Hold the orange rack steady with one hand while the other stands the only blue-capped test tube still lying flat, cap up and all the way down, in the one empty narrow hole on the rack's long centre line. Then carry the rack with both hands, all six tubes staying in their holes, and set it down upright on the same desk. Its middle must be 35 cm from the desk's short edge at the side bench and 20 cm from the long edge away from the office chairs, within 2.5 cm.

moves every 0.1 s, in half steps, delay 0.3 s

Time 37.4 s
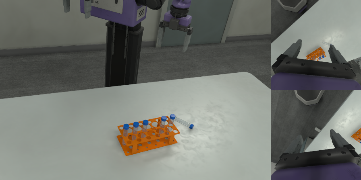C535 R446605525500600500590500456094e399538594 L546616490500600500590500456094e506530558

hold
R500504500 L500504500
R500518500e500518500 L500518500e500518500
R500536500e500536500 L500536500e500536500
R500558500e498554499 L500556500e501554498
R500570500e497562498 L500570500e501562496
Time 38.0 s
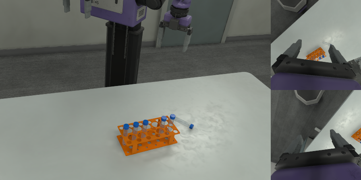C535 R446605525500600500590500456094e399538594 L546617490500600500590500456094e506530557

R500570500e497564498 L500570500e501562496
R500566500e498562499 L500566500e499560497
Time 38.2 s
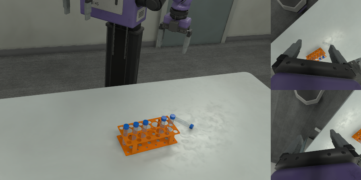C535 R446609525500600500590500456094e399542594 L546620490500600500590500456094e506534557

R500560500e500560500 L500560500e500560500
R500554500e502558501 L500554500e501560503
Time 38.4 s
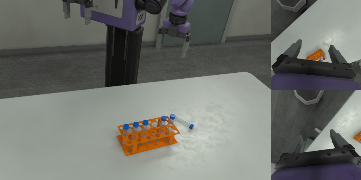C535 R446615525500600500590500456094e399547594 L546626490500600500590500456094e506538557

R500544500e502554504 L500544500e500556507
R500526500
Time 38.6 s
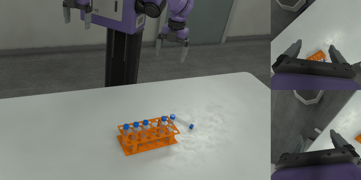C535 R446620525500600500590500456094e399551594 L546631490500600500590500456094e506543557

hold
hold
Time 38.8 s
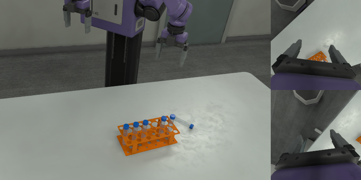C535 R446623525500600500590500456094e399556594 L546635490500600500590500456094e506547557

hold
hold
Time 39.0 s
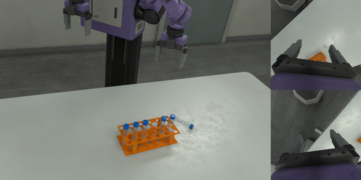C535 R446625525500600500590500456094e399558594 L546636490500600500590500456094e506550558

L499504497498496499500
L497508493495492497500
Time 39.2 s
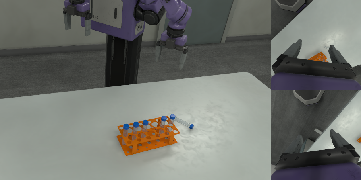C535 R446625525500600500590500456094e399558594 L546636490500600500590500456094e506550558

L493514486489484495500
L491520477486476493493
L488528468479468491500
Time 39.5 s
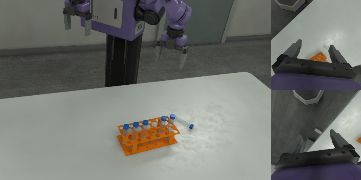C535 R446625525500600500590500456094e399558594 L546636490500600500590500456094e506550557

L485532461476462489490e473514501
L481538456472458488500e482508502
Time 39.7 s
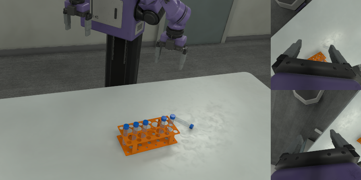C535 R446625525500600500590500456094e399558594 L545637489502600497592497460091e504551557

L479538455469460489500e494502506
L484528466477470492500e516490506
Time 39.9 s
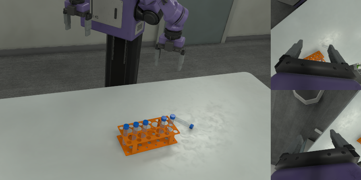C535 R446625525500600500590500456094e399558594 L545639487504600492594493468077e502552557

L490516479484482494500e540478508
Le563470511
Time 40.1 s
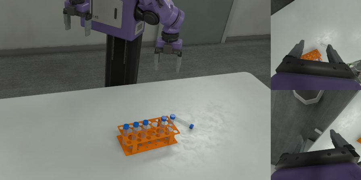C535 R446625525500600500590500456094e399558594 L543642483509599486597488479077e501553557

Le573468510
L498504496496498499487e568474507
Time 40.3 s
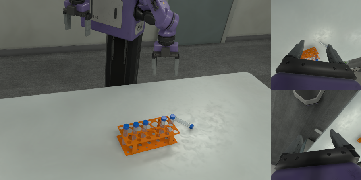C535 R446625525500600500590500456094e399558594 L542645481513597481598485488077e502552558

L491514482487488498500e531490497
L483528465479476496474
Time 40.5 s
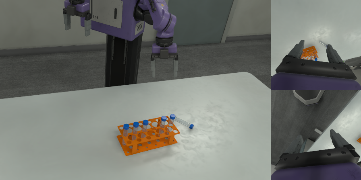C535 R446625525500600500590500456094e399558594 L542645480514597479598484491077e508549559

L476540450470468494500
L472550441464464496465
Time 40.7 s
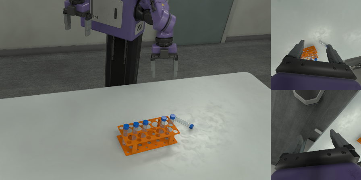C535 R446625525500600500590500456094e399558594 L542645480514597479598484491077e512547559

L472556433459464497500
L476560428457466500500
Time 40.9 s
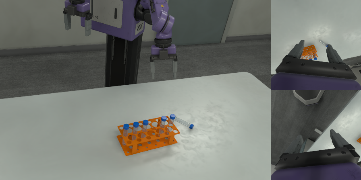C535 R446625525500600500590500456094e399558594 L541647477516595474598483498065e509549557

L480566422456468504500
L483570417456472509500
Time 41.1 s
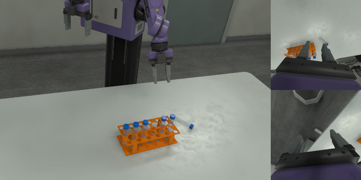C535 R446625525500600500590500456094e399558594 L538651473521592468598481509042e504552554

L491570417458476513500
L496564423462480513500
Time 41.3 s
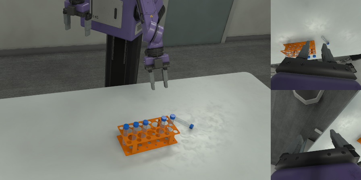C535 R446625525500600500590500456094e399558594 L537656467524588460596483520042e500556550

L502550439471486512500
L506536456479490510500
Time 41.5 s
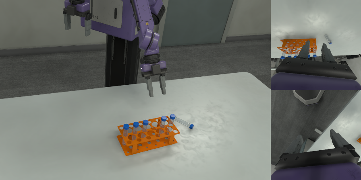C535 R446625525500600500590500456094e399558594 L535661461526584452595487529042e500560545

L503522473
L503512485492498504500
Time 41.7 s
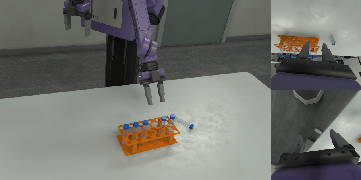C535 R446625525500600500590500456094e399558594 L535666455526580446594494535042e502562539

hold
hold
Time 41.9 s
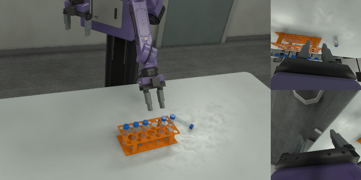C535 R446625525500600500590500456094e399558594 L535669452525577442593498537042e504564536

hold
hold
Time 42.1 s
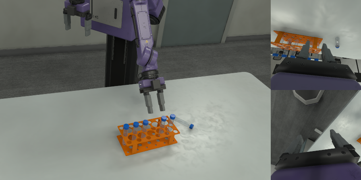C535 R446625525500600500590500456094e399558594 L536670451525577441593499538042e505564535

L499504497
L503510492
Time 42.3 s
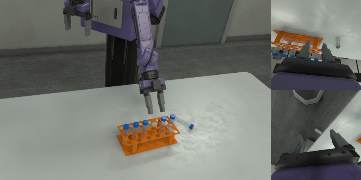C535 R446625525500600500590500456094e399558594 L536670450524576440593500538042e506564535

L506520484
L511528476
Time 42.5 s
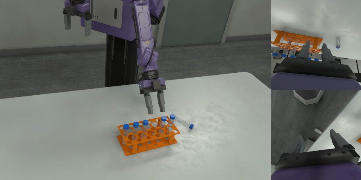C535 R446625525500600500590500456094e399558594 L536670450524576440593500538042e506564535

L513534470
L516538465
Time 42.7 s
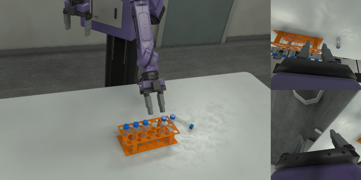C535 R446625525500600500590500456094e399558594 L536671449524576440593500538042e506565534

L514534468
L513530473
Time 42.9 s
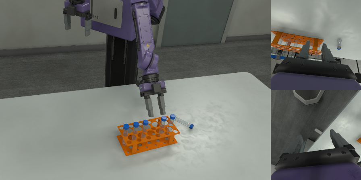C535 R446625525500600500590500456094e399558594 L537673447524576440593500538042e507567531

L508520481
L504514486
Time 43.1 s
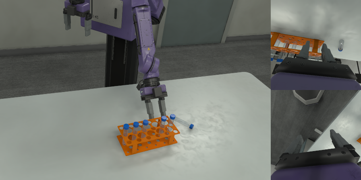C535 R446625525500600500590500456094e399558594 L538676445524576440593500538042e508569528

hold
hold
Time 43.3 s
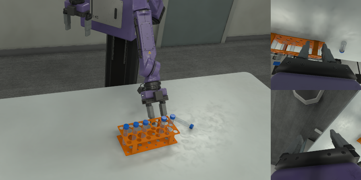C535 R446625525500600500590500456094e399558594 L539678443524576440593500538042e509571527

hold
L500500500500500500484
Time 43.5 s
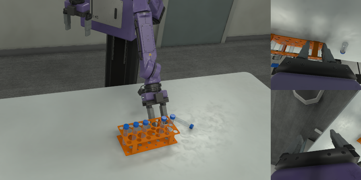C535 R446625525500600500590500456094e399558594 L539679442524576440593500538042e509572526

hold
hold
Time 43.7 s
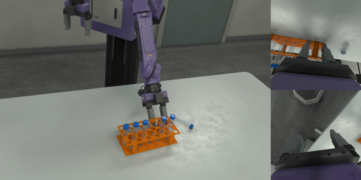C535 R446625525500600500590500456094e399558594 L539679442524576440593500538042e509572526

hold
L502500501500500500486
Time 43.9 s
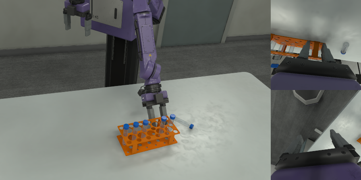C535 R446625525500600500590500456094e399558594 L539679442524576440593500538026e509572526

hold
hold
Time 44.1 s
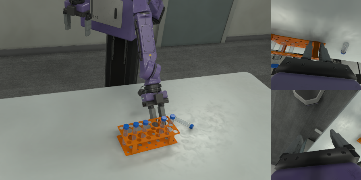C535 R446625525500600500590500456094e399558594 L539679442524576440593500538026e509572526

hold
L497500505
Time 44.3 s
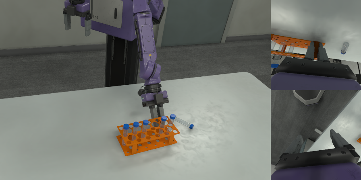C535 R446625525500600500590500456094e399558594 L539679442524576440593500538016e509572526

L491500511500502500500
L481500521500506500500
L472500532500508500500
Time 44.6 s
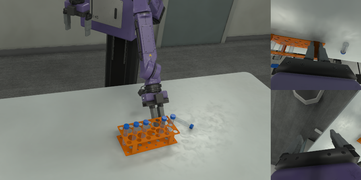C535 R446625525500600500590500456094e399558594 L539679442524576440593500538016e509572526

L462500542500510500500
L455500554500512500500
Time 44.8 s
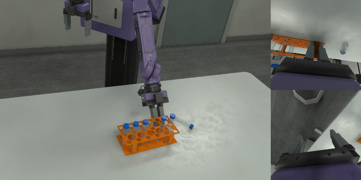C535 R446625525500600500590500456094e399558594 L538679443524576440593500537016e509571526

L445500564500514500500
L438500572500516500500
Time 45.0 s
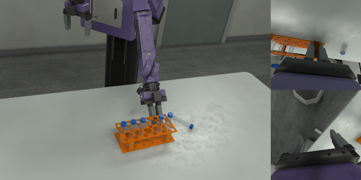C535 R446625525500600500590500456094e399558594 L536679446523576439594500535016e510570528

L437500573500518500500
L442500569500516500500
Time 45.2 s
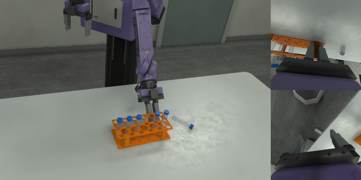C535 R446625525500600500590500456094e399558594 L532679450521576439595500532016e509567530

L448500559502514501500
L457500551502512501500
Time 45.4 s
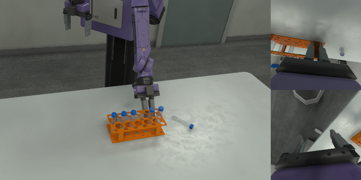C535 R446625525500600500590500456094e399558594 L527679456518576438596500528016e509565532

L467500538
L477500528500506500500
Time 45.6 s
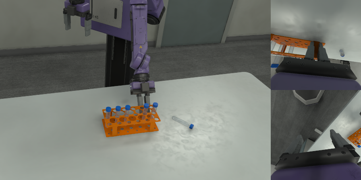C535 R446625525500600500590500456094e399558594 L523679461515576437597500524016e508563534

L486500517
L493500507500502500525
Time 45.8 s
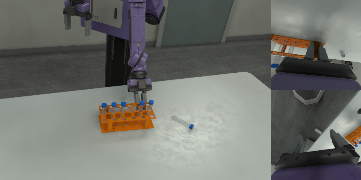C535 R446625525500600500590500456094e399558594 L520679464513576437598500521016e507562536

hold
hold
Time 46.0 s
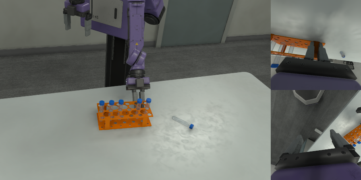C535 R446625525500600500590500456094e399558594 L519679466513576437598500520016e507562537

hold
hold
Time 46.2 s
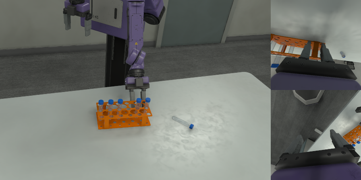C535 R446625525500600500590500456094e399558594 L518679466513576437598500520041e507561537

hold
R503504495497498501500 L499494504
R508512488494496501500 L498490511
R514522476487492501500 L496478521
R522532464482488502492 L494470530
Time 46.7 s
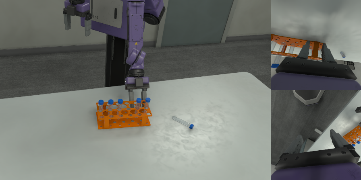C535 R446625525500600500590500456094e399558594 L518679466513576437598500519041e507561537

R529542450476484503500 L497458537502500501500
R535552440471482504490 L503452538505498503500
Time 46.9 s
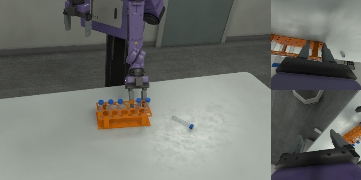C535 R447626524499600498590500457094e400559593 L518678467512576437598500519041e507560538

R540556433468480505500 L519450529511494509500
R542558430466480504490 L536452514517490514500
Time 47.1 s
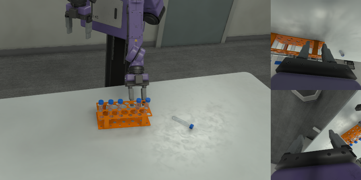C535 R448629521499600492592498460086e400560592 L518675470512576437598500519041e506558542

R542558430466478504500 L558458496526486519500
R540558428465478503491e528522468 L574466479532482524500
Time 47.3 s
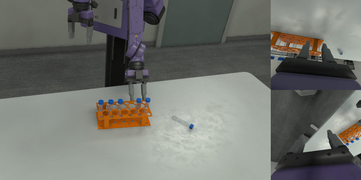C535 R451633516498599485594496465076e402561589 L518671472512578438598501520041e507555546

R540556428465478503500 L587474467536478526500
R540556428465478503491 L593480458539476528500
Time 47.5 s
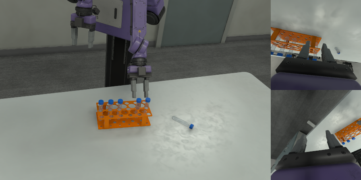C535 R454637511498597476595495471066e404563586 L521668473510581443597504523041e512552548

R542554430465478503500 L594486452540474527500
R542554430465478503494 L594492449542474528500
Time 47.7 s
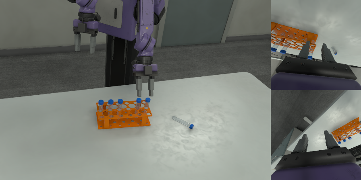C535 R457642505499595468597493477057e406565584 L527666471507587450595508529041e518551548

R542554430463478504500 L592498448541474525500
R542554430465478506500 L591502450542472523500
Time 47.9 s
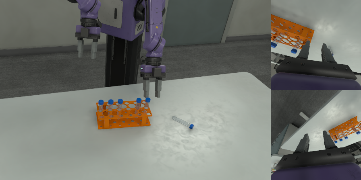C535 R460646500500591460598492483048e408567582 L534664467503591460593512536041e523551545

R544554431465478506500 L588506451542472520500
R543554432466478504500 L585510451542470520500
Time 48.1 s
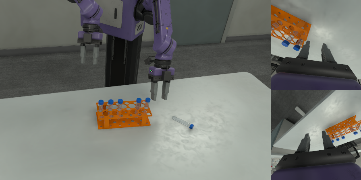C535 R464650495502588452599492489042e411569579 L541664463499595470589515544041e527554539

R543552432465478503500e534552463 L582514453542470520500
R542552434465478503500e519566460 L578516456542470520500
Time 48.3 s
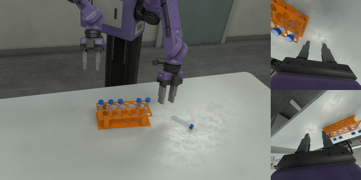C535 R467654490503583444600493495042e415572577 L548664460495598480584515552041e531559534

R542552434465478503500e506582456 L574518458541470518500
R542552434466478504500e498594456 L568520459541468518500
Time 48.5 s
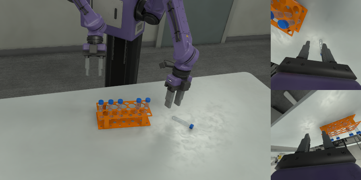C535 R470658485506578438600494501042e418575574 L554665456491599490579513560041e535565527

R540548440466480504500e498596460 L560518463538470516500
R535542447469484503500e496594466 L553518471532472514500
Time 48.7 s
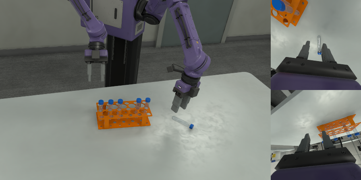C535 R473662480509572431600495508042e419580571 L559667453485599500574511567041e541573522

R527532460476488503500e494578477 L542512480524478511500
R519522472483490501500e492562483 L532506488517484507500
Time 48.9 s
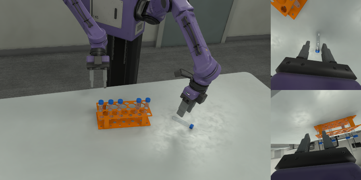C535 R476666475512567426599497514042e419587568 L564668450481598510567506574041e547583517

R511512483490494501500e492542490 L519502493
R504506491e490530493
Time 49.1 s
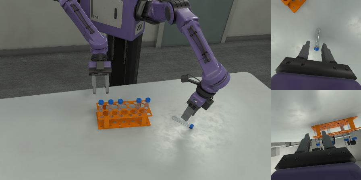C535 R479669471515561422598499518042e419594566 L568670448476596516562502578041e551593514

hold
R498502499497500501500
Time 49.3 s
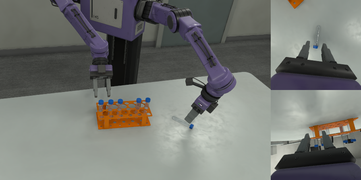C535 R480670470516559421598499520042e418598565 L570670447474595518560500580041e554599513

L500500500
hold
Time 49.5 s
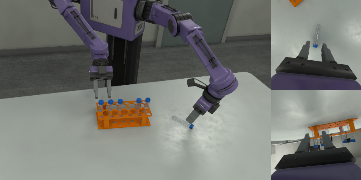C535 R481671469517558420598500520042e417599564 L570670447474595519559500581041e554600513

hold
hold
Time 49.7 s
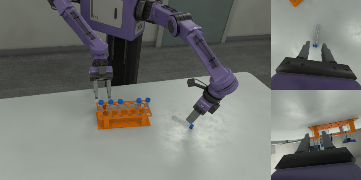C535 R481671469517557420598500520042e417600564 L570670447474595519559500581041e554601513

R501502496 L500504500
R502506489e501522496 L500512500
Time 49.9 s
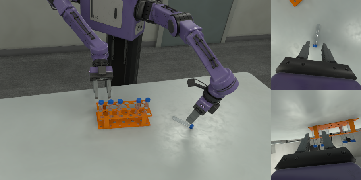C535 R480671469516557420598500520042e417600564 L570670447474595519559500581041e554601513

R506514477e501540496 L500524500
R507520468e506558492 L500536500
R508526460e516568491 L500544500
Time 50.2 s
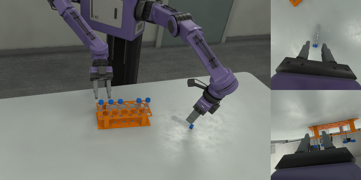C535 R480671469516557420598500520042e417600564 L570671447474595519559500581041e554601513

R508528455e521572494 L500546500
R508524460e524564497 L500540500e499524497
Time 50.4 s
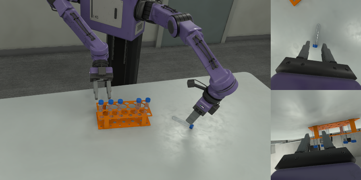C535 R481672467516557420598500520042e417604563 L570672447474595519559500581041e554602513

R504520464e524554499 L502532501e501524496
R502514475 L500522500
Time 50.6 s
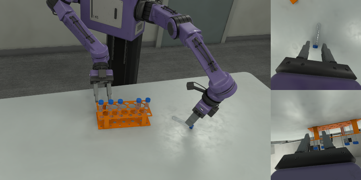C535 R482674464516557420598500520042e419610563 L570676447474595519559500581041e554605512

R502510482 L499516502
hold
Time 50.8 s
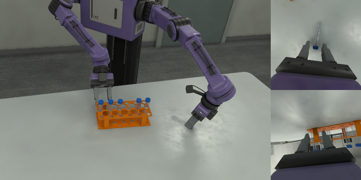C535 R482676461516557420598500520042e421614563 L570679447474595519559500581041e554606512

hold
hold
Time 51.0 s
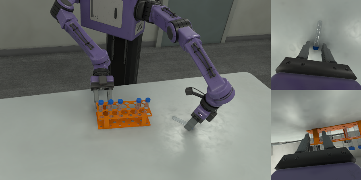C535 R483677459516557420598500520042e422616563 L570681447474595519559500581041e554608512

R500500500500500500483 L500500500500500500487
hold
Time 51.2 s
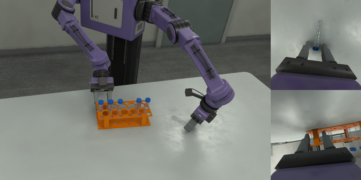C535 R483677458516557420598500520042e423617563 L570681447474595519559500581041e554608512

hold
hold
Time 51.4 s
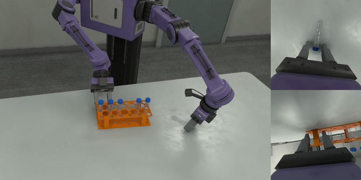C535 R483677458516557420598500520041e423617563 L570682447474595519559500581039e554608512

hold
R499500502500500500487 L500498500500500500487
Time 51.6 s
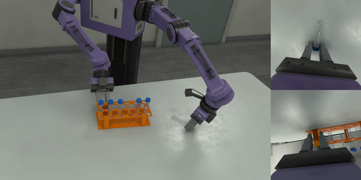C535 R483677458516557420598500520025e423617563 L570682447474595519559500581028e554608512

hold
hold
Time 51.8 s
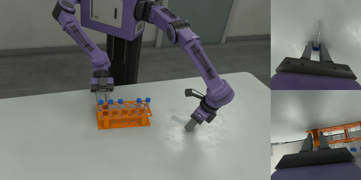C535 R483677458516557420598500520025e423617563 L570682447474595519559500581028e554608512

R500500500
L500500500500500500496
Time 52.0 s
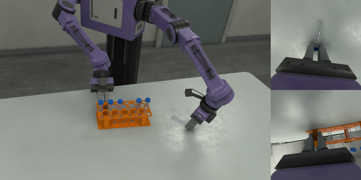C535 R483677458516557420598500520016e423617563 L570682447474595519559500581019e554608512

hold
hold
hold
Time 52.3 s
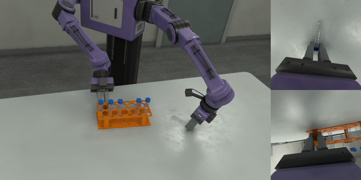C535 R483677458516557420598500520016e423617563 L570681447474595519559500581019e554608512

L499492502
L499482502
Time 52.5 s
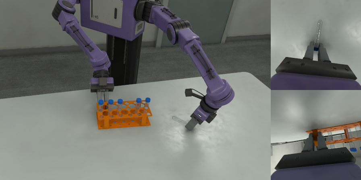C535 R483677458516557420598500520016e423617563 L570681447474595519559500581019e554608512

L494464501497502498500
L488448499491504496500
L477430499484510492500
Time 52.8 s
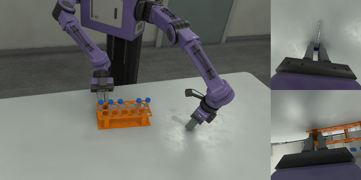C535 R483677458516557420598500520016e423617563 L570681447474595519559500581019e554608512

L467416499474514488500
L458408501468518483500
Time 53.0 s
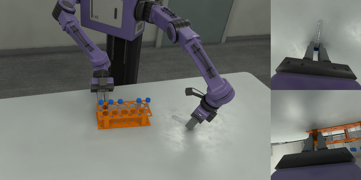C535 R483677458516557420598500520016e423617563 L570679447474595518559500581019e554603512

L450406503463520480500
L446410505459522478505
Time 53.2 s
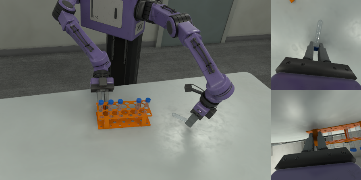C535 R483677458516557420598500520016e423617563 L568674446476596515561503579020e551594513

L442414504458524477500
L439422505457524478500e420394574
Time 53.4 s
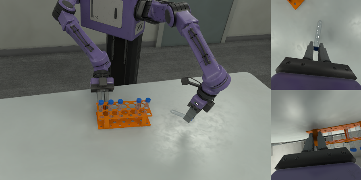C535 R483677458516557420598500520016e423617563 L565667446481598508565507576020e546582517

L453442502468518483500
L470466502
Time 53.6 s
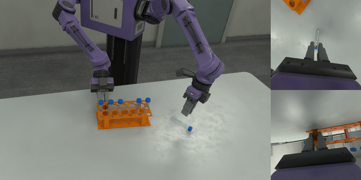C535 R483677458516557420598500520016e423617563 L561660446487599498570511571015e540572522

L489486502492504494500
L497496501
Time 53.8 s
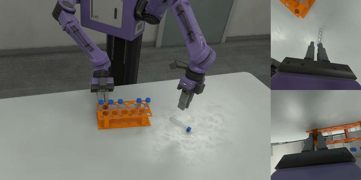C535 R483677458516557420598500520016e423617563 L556654447492599487575514565015e534565527

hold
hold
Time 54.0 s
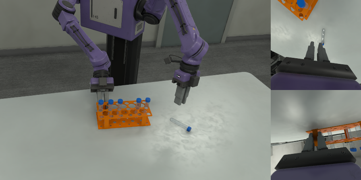C535 R483677458516557420598500520016e423617563 L554652447494598482577515562015e532563529

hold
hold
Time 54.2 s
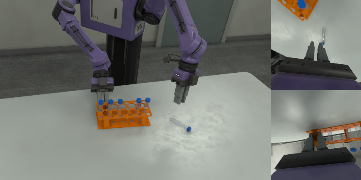C535 R483677458516557420598500520016e423617563 L554652447495598482577516562015e532562529

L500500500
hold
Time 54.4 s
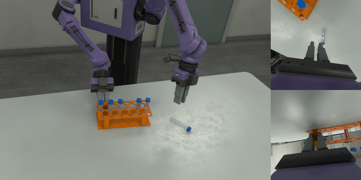C535 R483677458516557420598500520016e423617563 L554651447495598482577516562015e532562529

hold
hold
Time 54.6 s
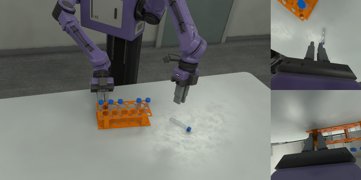C535 R483677458516557420598500520016e423617563 L554651447495598482577516562015e532562529

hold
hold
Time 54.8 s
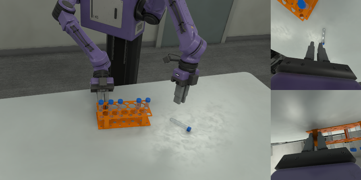C535 R483677458516557420598500520016e423617563 L554651447495598482577515562015e532562529

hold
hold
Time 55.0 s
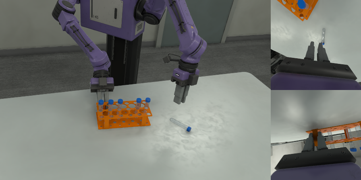C535 R483677458516557420598500520016e423617563 L554651447495598482577515562015e532562529

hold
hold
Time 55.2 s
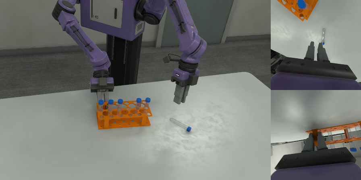C535 R483677458516557420598500520016e423617563 L554651447495598482577515562015e532562529

L503504499503498499500
L504512498506496502511
L511524495515494503500
L516534491522490507513
L527546489529488510500
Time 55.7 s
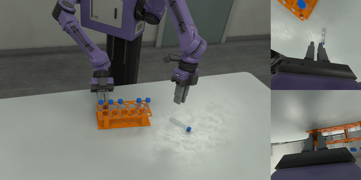C535 R483677458516557420598500520016e423617563 L554652447495598482577515562015e532563529

L533554486534486511503
L543560486536484512500
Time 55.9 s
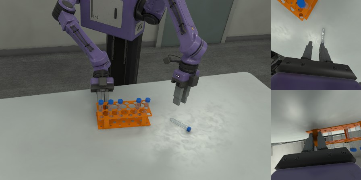C535 R483677458516557420598500520016e423617563 L554653446495599485576514564038e533566526

L546562485534484513500
L548558486530484513500
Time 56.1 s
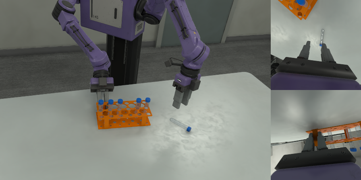C535 R483677458516557420598500520016e423617563 L556657445492599493573511567042e536572522

L545550489524486514500
L537538491518488509500
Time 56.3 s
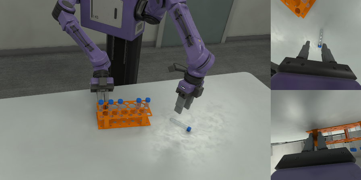C535 R483677458516557420598500520016e423617563 L559661444489599502571506571042e541580517

L528526494512492508500
L517514497
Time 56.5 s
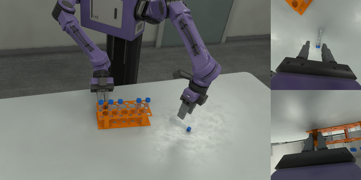C535 R483677458516557420598500520016e423617563 L563666443485598510567503574042e546590513

L510506499503498502500
hold
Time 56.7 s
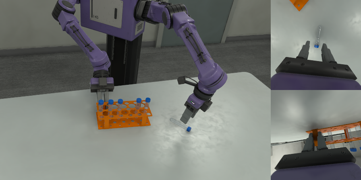C535 R483677458516557420598500520016e423617563 L565669443482597514565501576042e549598512

hold
L500500500
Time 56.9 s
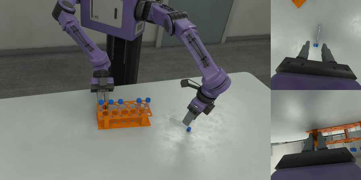C535 R483677458516557420598500520016e423617563 L567670442481597516564500577042e551601512

hold
hold
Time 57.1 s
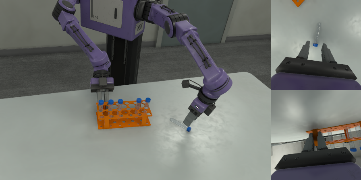C535 R483677458516557420598500520016e423617563 L567670442481597516564500577042e551602512

hold
L500506500
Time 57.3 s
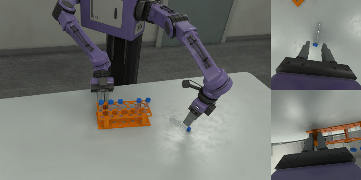C535 R483677458516557420598500520016e423617563 L567670442481597516564500577042e551602512

L499512502
L499526502
L499536502
L498544503500502500500
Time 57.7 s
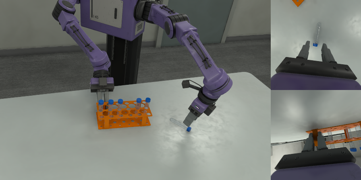C535 R483677458516557420598500520016e423617563 L567671442481597516564500577042e551602512

L499546502
L499540502
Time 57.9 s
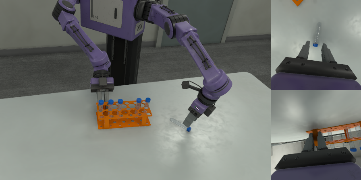C535 R483677458516557420598500520016e423617563 L567672442481597516564500577042e551603511

L499534502
L500524500
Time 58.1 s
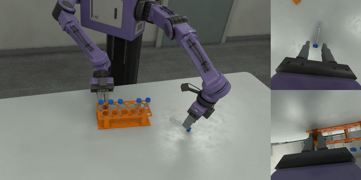C535 R483677458516557420598500520016e423617563 L567676443481597516564500577042e551605511

hold
L500508500
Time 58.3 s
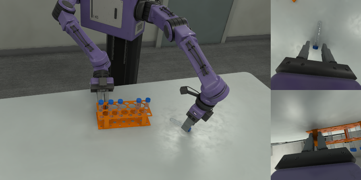C535 R483677458516557420598500520016e423617563 L567679443481597516564500576042e551607511

hold
hold
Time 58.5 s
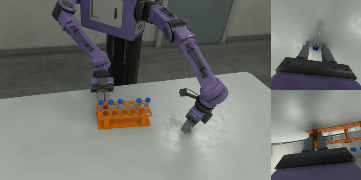C535 R483677458516557420598500520016e423617563 L567681443481597516565500576042e551608511

L500500500500500500487
hold
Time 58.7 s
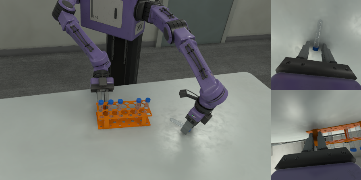C535 R483677458516557420598500520016e423617563 L567681443481597516565500576042e551608511

hold
hold
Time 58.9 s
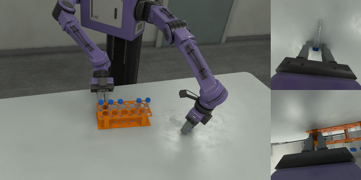C535 R483677458516557420598500520016e423617563 L567682443481597516565500576042e551608511

hold
L499500502500500500487
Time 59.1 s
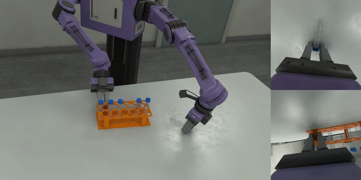C535 R483677458516557420598500520016e423617563 L567682443481597516565500576029e551608511

hold
hold
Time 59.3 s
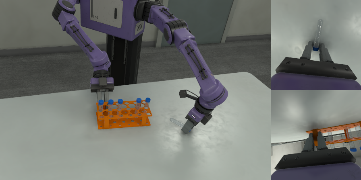C535 R483677458516557420598500520016e423617563 L567682443481597516565500576029e551608511

hold
L500500500500500500496
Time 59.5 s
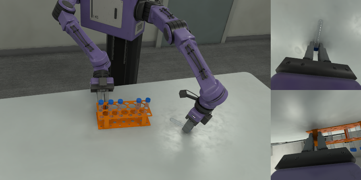C535 R483677458516557420598500520016e423617563 L567682443481597516565500576019e551608511

hold
hold
hold
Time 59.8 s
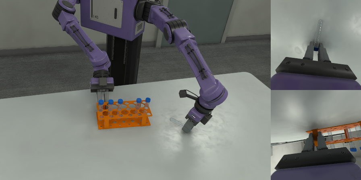C535 R483677458516557420598500520016e423617563 L567682443481597516565500576019e551608511

L500492500
L498482499
L496464499496502499500
L490446501491506496500
L481428504483510493500
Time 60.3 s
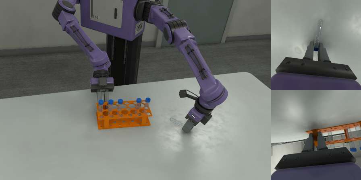C535 R483677458516557420598500520016e423617563 L567681443481597516565500576019e551607511

L474412507475514491500
L466404508466518487500e437342547
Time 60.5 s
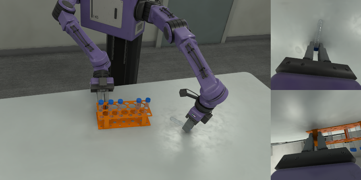C535 R483677458516557420598500520016e423617563 L567679443481597516565501576019e550603511

L460400509461520483500
L453404509457522481500
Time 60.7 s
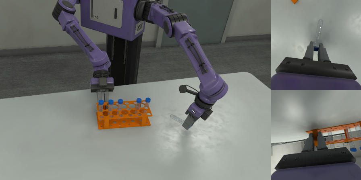C535 R483677458516557420598500520016e423617563 L565674443482598512567503574019e547593513

L446408509457522481500
L441418509455522482500
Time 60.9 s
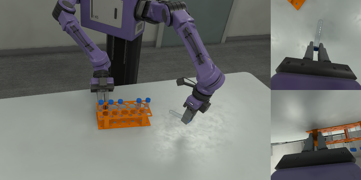C535 R483677458516557420598500520016e423617563 L562667443486599504570507571019e542581517

L437424508455522482500
L433430506455522482500
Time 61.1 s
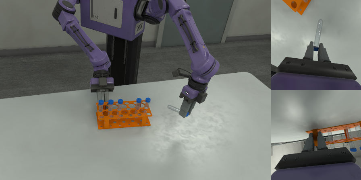C535 R483677458516557420598500520016e423617563 L559659443491599493575512566019e537571522

L432436505456522483500
L429442506456522483500
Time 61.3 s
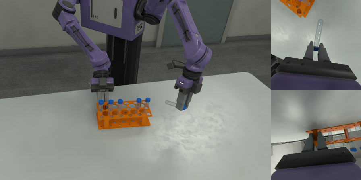C535 R483677458516557420598500520016e423617563 L554653444495598482579515559019e532563528

L426448506455522482500
L426454506455522482500
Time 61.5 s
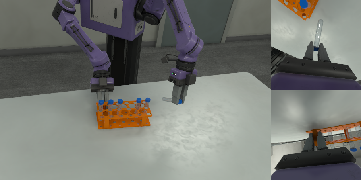C535 R483677458516557420598500520016e423617563 L549648444498596470583518553019e527558534

L423458507455522482500
L423464507455520482500
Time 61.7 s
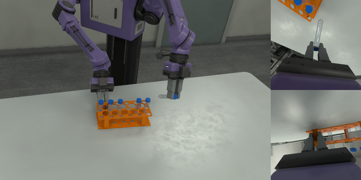C535 R483677458516557420598500520016e423617563 L544644445500592460587520546019e524554540

L423470507453520483500
L425476508452520482500
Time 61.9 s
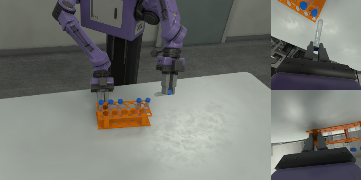C535 R483677458516557420598500520016e423617563 L538640445502586449590521538019e522551546

L427480509452520482500
L430486511453520481500
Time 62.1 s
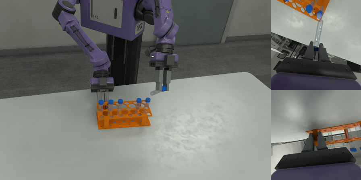C535 R483677458516557420598500520016e423617563 L533637446503579439593520531019e521549550

L431490514455520482500
L432494515455520482500
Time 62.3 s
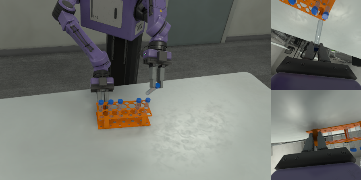C535 R483677458516557420598500520016e423617563 L527636446503571430595519524019e521547553

L434498516455522482500
L440506518455520482500
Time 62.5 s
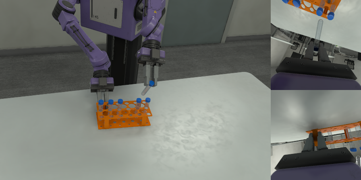C535 R483677458516557420598500520016e423617563 L522635447503562422597516517019e523547554

L447516518458518484500
L457530517464516486500
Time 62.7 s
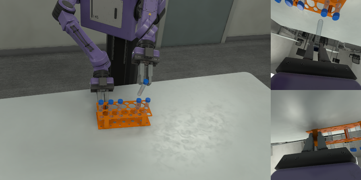C535 R483677458516557420598500520016e423617563 L517634448502553415599513510019e523547554

L467542514473512489500
L479552510483508493500
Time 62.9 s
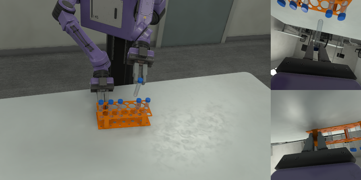C535 R483677458516557420598500520016e423617563 L512635449499543410600508503019e521548552

L488556507
L495548504496502499500
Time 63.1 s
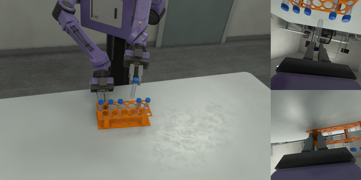C535 R483677458516557420598500520016e423617563 L509637450497534406600505499019e517550549

L497536501
hold
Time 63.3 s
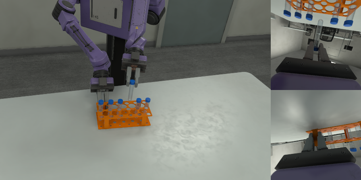C535 R483677458516557420598500520016e423617563 L507641451496530405600503496019e514553545

L500512500
hold
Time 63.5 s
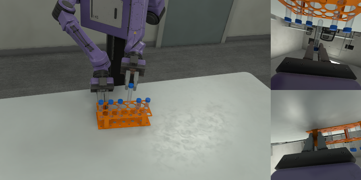C535 R483677458516557420598500520016e423617563 L507645451495529404600503496019e513555542

hold
hold
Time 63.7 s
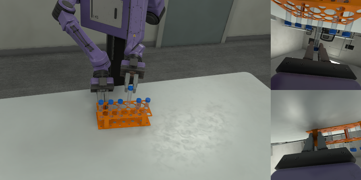C535 R483677458516557420598500520016e423617563 L507646451495528404600503496019e512556541

hold
L500502500498500499500
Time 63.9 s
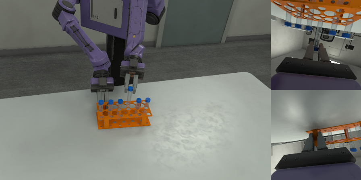C535 R483677458516557420598500520016e423617563 L507647451495528404600503496019e512556541

L500504500
L500508500499500497500
L500514500499500497500
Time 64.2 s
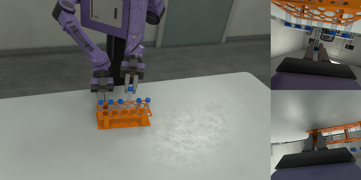C535 R483677458516557420598500520016e423617563 L507647451495528404600503496019e512556541

L499522502
L499530502499500497500
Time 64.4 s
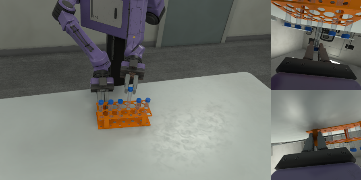C535 R483677458516557420598500520016e423617563 L507647451495528404600502496019e512556541

L499538502
L500546500
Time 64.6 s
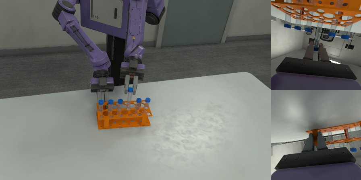C535 R483677458516557420598500520016e423617563 L507649451495528404600501496019e511557540

L500550500
L500550500
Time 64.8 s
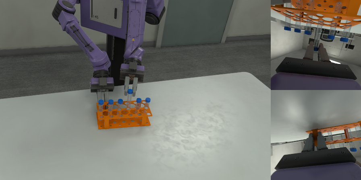C535 R483677458516557420598500520016e423617563 L507651451496528404600501496019e510559538

L500542500
L500534500
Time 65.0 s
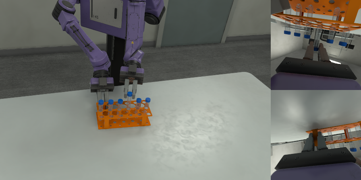C535 R483677458516557420598500520016e423617563 L507655451496528404600500496019e508562536

L500522500
L501516503
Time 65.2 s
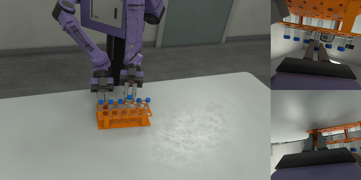C535 R483677458516557420598500520016e423617563 L507659451496528404600500496019e507564533

hold
L499504502500500500510
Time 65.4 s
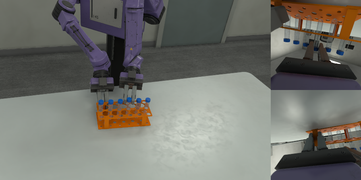C535 R483677458516557420598500520016e423617563 L507661451496528404600500496019e506566532

L500504500502500501506
L500500500
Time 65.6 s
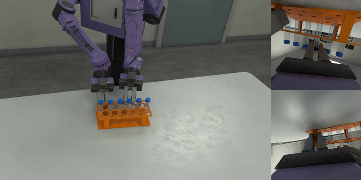C535 R483677458516557420598500520016e423617563 L507661451496527404600501496019e506567532

L501498506500500500500
L499494512
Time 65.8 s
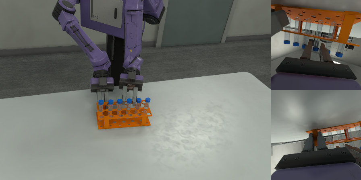C535 R483677458516557420598500520016e423617563 L507662451496528404600500496025e506567531

L500490522
L501486532
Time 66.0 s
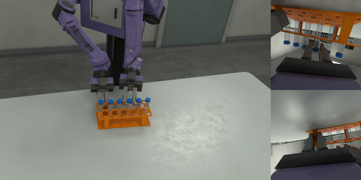C535 R483677458516557420598500520016e423617563 L507662451496528404600501496025e506567531

L503484543502500501500
L506484552503500499504
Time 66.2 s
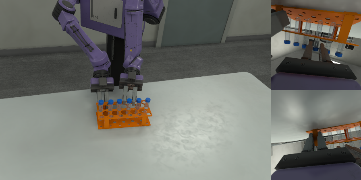C535 R483677458516557420598500520016e423617563 L507661453496528404600501496025e506566532

L508492556506496502500
L513502557511494502515
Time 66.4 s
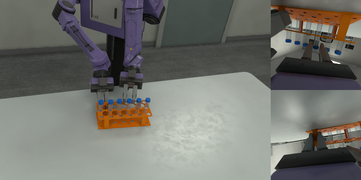C535 R483677458516557420598500520016e423617563 L507660455496528404600501496025e506565534

L518518555518488502500
L526530555524484504517
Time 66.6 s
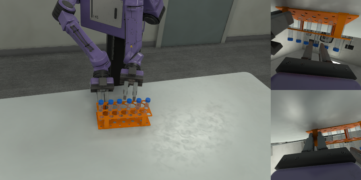C535 R483677458516557420598500520016e423617563 L508659460496529404600501496025e506563536

L529540553529478503500e533480508
L534546554535474502500e534482506
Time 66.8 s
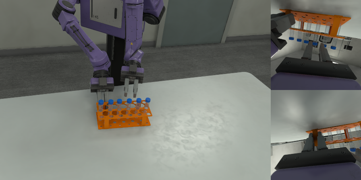C535 R483677458516557420598500520016e423617563 L509660464498532405600502498039e506561538

L530544549535474502500
L526540544532476499500
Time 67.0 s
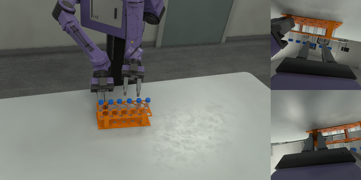C535 R483677458516557420598500520016e423617563 L511662468502539408600503503042e508560538

L518530534524480499500
L512522525517486499500
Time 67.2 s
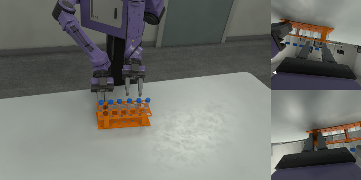C535 R483677458516557420598500520016e423617563 L513666472508547412599502510042e511558539

L507514514512490501500
hold
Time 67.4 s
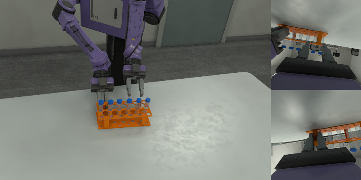C535 R483677458516557420598500520016e423617563 L515668475513553416599501516042e512557539

L503504502
hold
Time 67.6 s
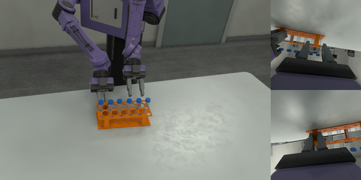C535 R483677458516557420598500520016e423617563 L516670476516556419598501519042e512557540

hold
L501504496
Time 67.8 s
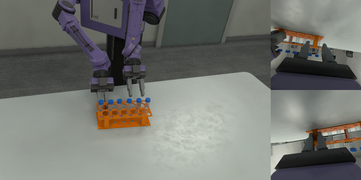C535 R483677458516557420598500520016e423617563 L516670476516557420598501520042e512557540

L502508489
L504514479
L507520468
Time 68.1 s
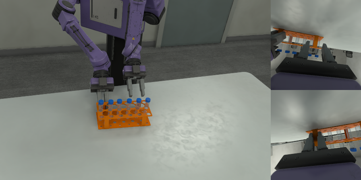C535 R483677458516557420598500520016e423617563 L516670476517557420598501521042e512557539

L508526460
L508528455
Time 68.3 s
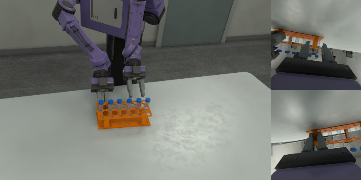C535 R483677458516557420598500520016e423617563 L516671475517557420598501521042e512558538

L509526458
L509520465
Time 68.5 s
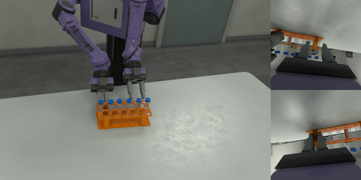C535 R483677458516557420598500520016e423617563 L517673472517557420598501521042e513560536

L506514473
L504508483
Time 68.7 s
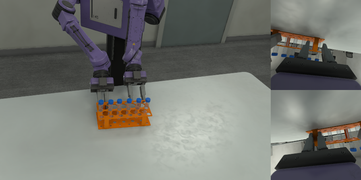C535 R483677458516557420598500520016e423617563 L518675469517557420598501521042e513562533

L501504491
hold
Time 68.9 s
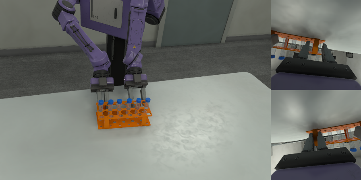C535 R483677458516557420598500520016e423617563 L518677467517557420598501521042e513564532

hold
L500500500501500498483
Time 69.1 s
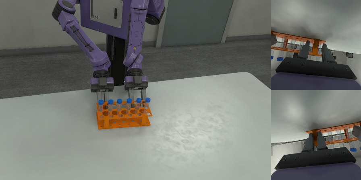C535 R483677458516557420598500520016e423617563 L518677466517557420598501521042e513564531

hold
hold
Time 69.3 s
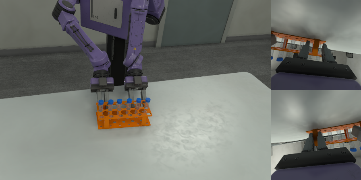C535 R483677458516557420598500520016e423617563 L518677465517557420598501521042e513564531

hold
hold
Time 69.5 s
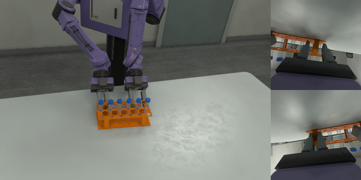C535 R483677458516557420598500520016e423617563 L518677465517557420598500521025e513564531

L500500500500500500487
hold
hold
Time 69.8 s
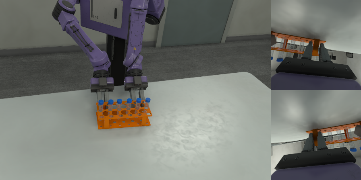C535 R483677458516557420598500520016e423617563 L518677465517558420598500521025e513564531

hold
R500494500 L498494499
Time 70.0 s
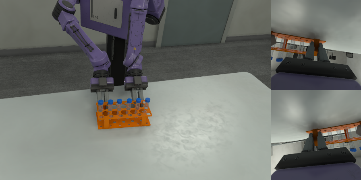C535 R483677458516557420598500520016e423617563 L519677465517558420598500521016e513564531

R497486501 L496486499
R488472499 L487472498
R475460498 L475460498
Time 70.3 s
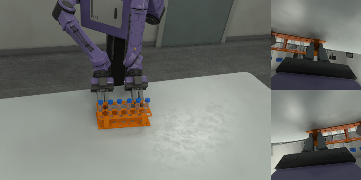C535 R483677458516557420598500520016e423617563 L519677465517558420598500521016e513564531

R456450494 L456450494497502501500
R435446493 L435446490
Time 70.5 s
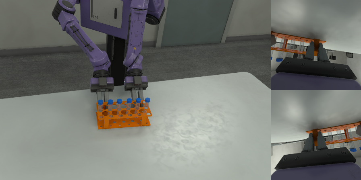C535 R482677458516558420598500520016e422616563 L518676465517558420598500521016e513563532

R411450489500502500500 L411450486
R393458487 L393458484
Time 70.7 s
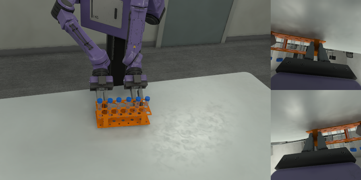C535 R481674458516557420598500520016e420614563 L517674465517558420598500521016e512561535

R379470484 L378470481499504502500
R371480481500502500500 L370480478
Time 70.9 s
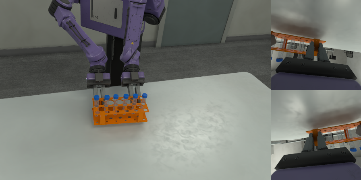C535 R476670457516557419598500520016e415611563 L512670464517558420598500521016e510559538

R365490480e426498518 L366490478499506502500e446524509
R366498478500504500500 L364498477e462532489
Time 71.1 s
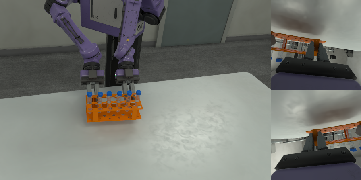C535 R468667456516557419598500519016e410608564 L504667463517558420598500521016e505559541

R366508478 L364508477e467540478
R369516477 L369516477500506500500e467548471
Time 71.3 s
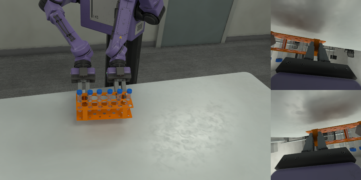C535 R458665454516557419598500519017e404607565 L495665461517558420598500520016e501560543

R380528478 L379528480e472556462
R393538480500504500500 L392536481e473560461
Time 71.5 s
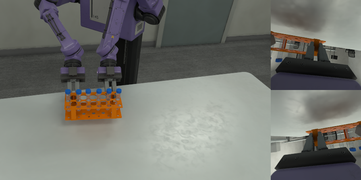C535 R448665453515557419598500519017e399608567 L485665459516558420598500520016e498563541

R416546482500504500500 L413546486e474560463
R435548486 L436548488e474558471
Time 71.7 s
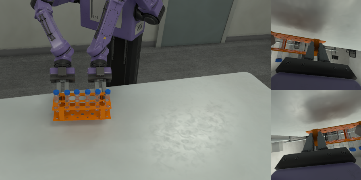C535 R439666451515557419598500518017e395609568 L475666457516558420598500519016e495567539

R459546489 L458546494499504502500e481548475
R476538493 L475538498e491538477
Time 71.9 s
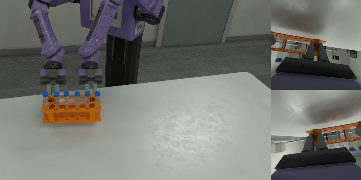C535 R430669450515557419598500518016e393612569 L467669456515558420598500518016e493572536

R489528495 L487528501e502524479
R495518497 L494518501e508516481
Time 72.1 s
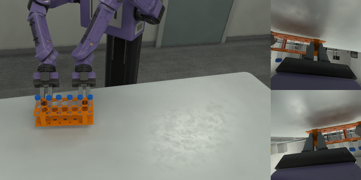C535 R426673449515557419598500518016e393614569 L462673455515558420598500518016e491576534

R499510497
hold
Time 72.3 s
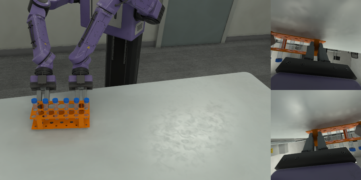C535 R424676449514557419598500518016e393616569 L460676454515557419598500518016e491578532

hold
hold
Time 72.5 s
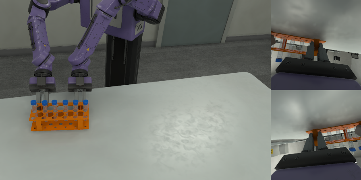C535 R423677448514557419598500518016e393617569 L460677454514557419598500518016e492579531

R502502497500502500526 L502502501500502500526
hold
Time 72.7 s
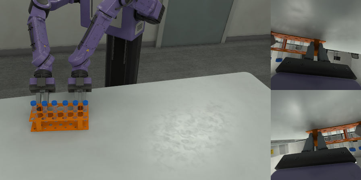C535 R423677448514557419598500518016e393617569 L460677454514557419598500517016e492579531

hold
hold
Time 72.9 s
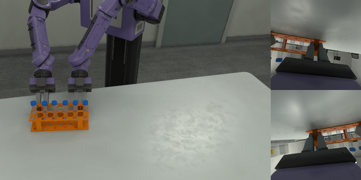C535 R423677448514557419598500517016e393617569 L460677454514557419598500517018e492579531

L502498501
R499498504 L499496504
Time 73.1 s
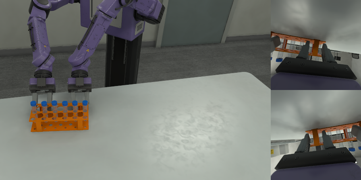C535 R423677448514557419599500517042e394617568 L459677454514557419599500517042e492579531

R498494511 L498494511
R497488522 L497490519
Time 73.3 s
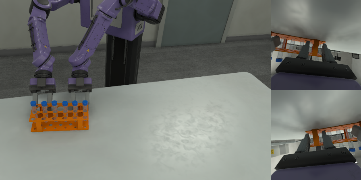C535 R424677448514557419599500517042e394617568 L460677454514557419599500517042e492579531

R496482531 L496484531
R494478542 L495476540
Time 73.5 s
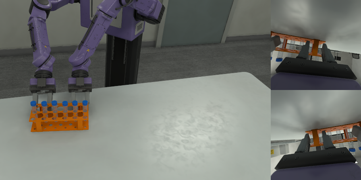C535 R423677448514557419599500517042e393617569 L460677455514557419599500517042e492579531

R493470546 L493468546
R491460549 L492458548
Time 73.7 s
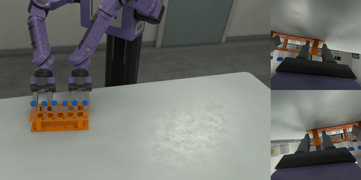C535 R423676450513557419599500517042e391615570 L459676456514557419599500516042e492578532

R493446546 L492448548
R494438542 L492440540
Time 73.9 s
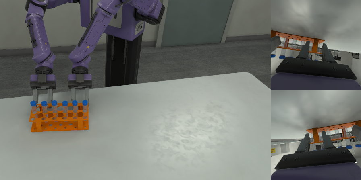C535 R423675454513557419599500516042e387613571 L459674460513557419599500516042e492575534

R497434534 L495436533
R497442522e477460523 L497442522
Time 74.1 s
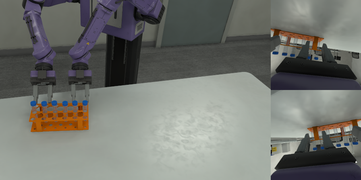C535 R422671457513557419599500516042e383610574 L458671463513557419599500516042e492572536

R498454513e484474516 L498454513
R500472507e492486509 L500470507
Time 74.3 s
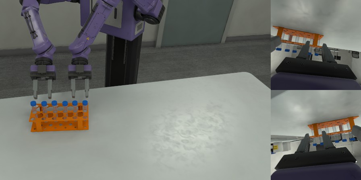C535 R422666460513557419599500516042e380606576 L458666466513557419599500516042e494568539

R499484504
hold
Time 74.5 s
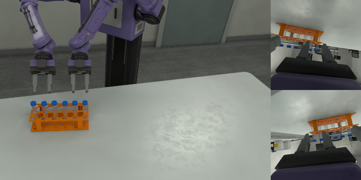C535 R421662461513557419599500516042e379603577 L457662468513557419599500516042e495566540

hold
hold
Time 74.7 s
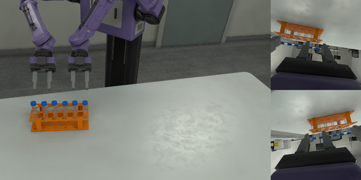C535 R421660462513557419599500517042e379603578 L457660468513557419599500516042e496565541

hold
hold
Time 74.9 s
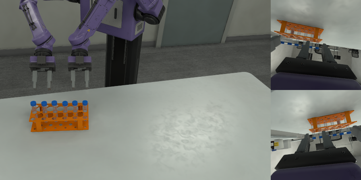C535 R421660462513557419599500517042e378602578 L457660468514557419599500516042e496564541

hold
hold
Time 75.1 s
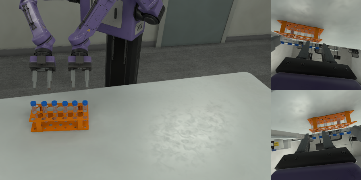C535 R421660462513557419599500517042e378602578 L457660468514557419599500517042e496564541

hold
hold
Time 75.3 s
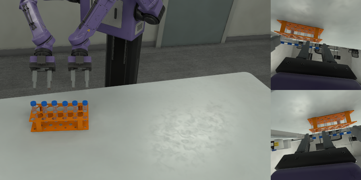C535 R421660462513557419599500517042e378602578 L457660468514557419599500517042e496564541

hold
hold
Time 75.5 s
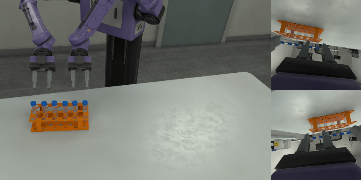C535 R421660462513557419599500517042e378602578 L457660468514557419599500517042e496564541

done
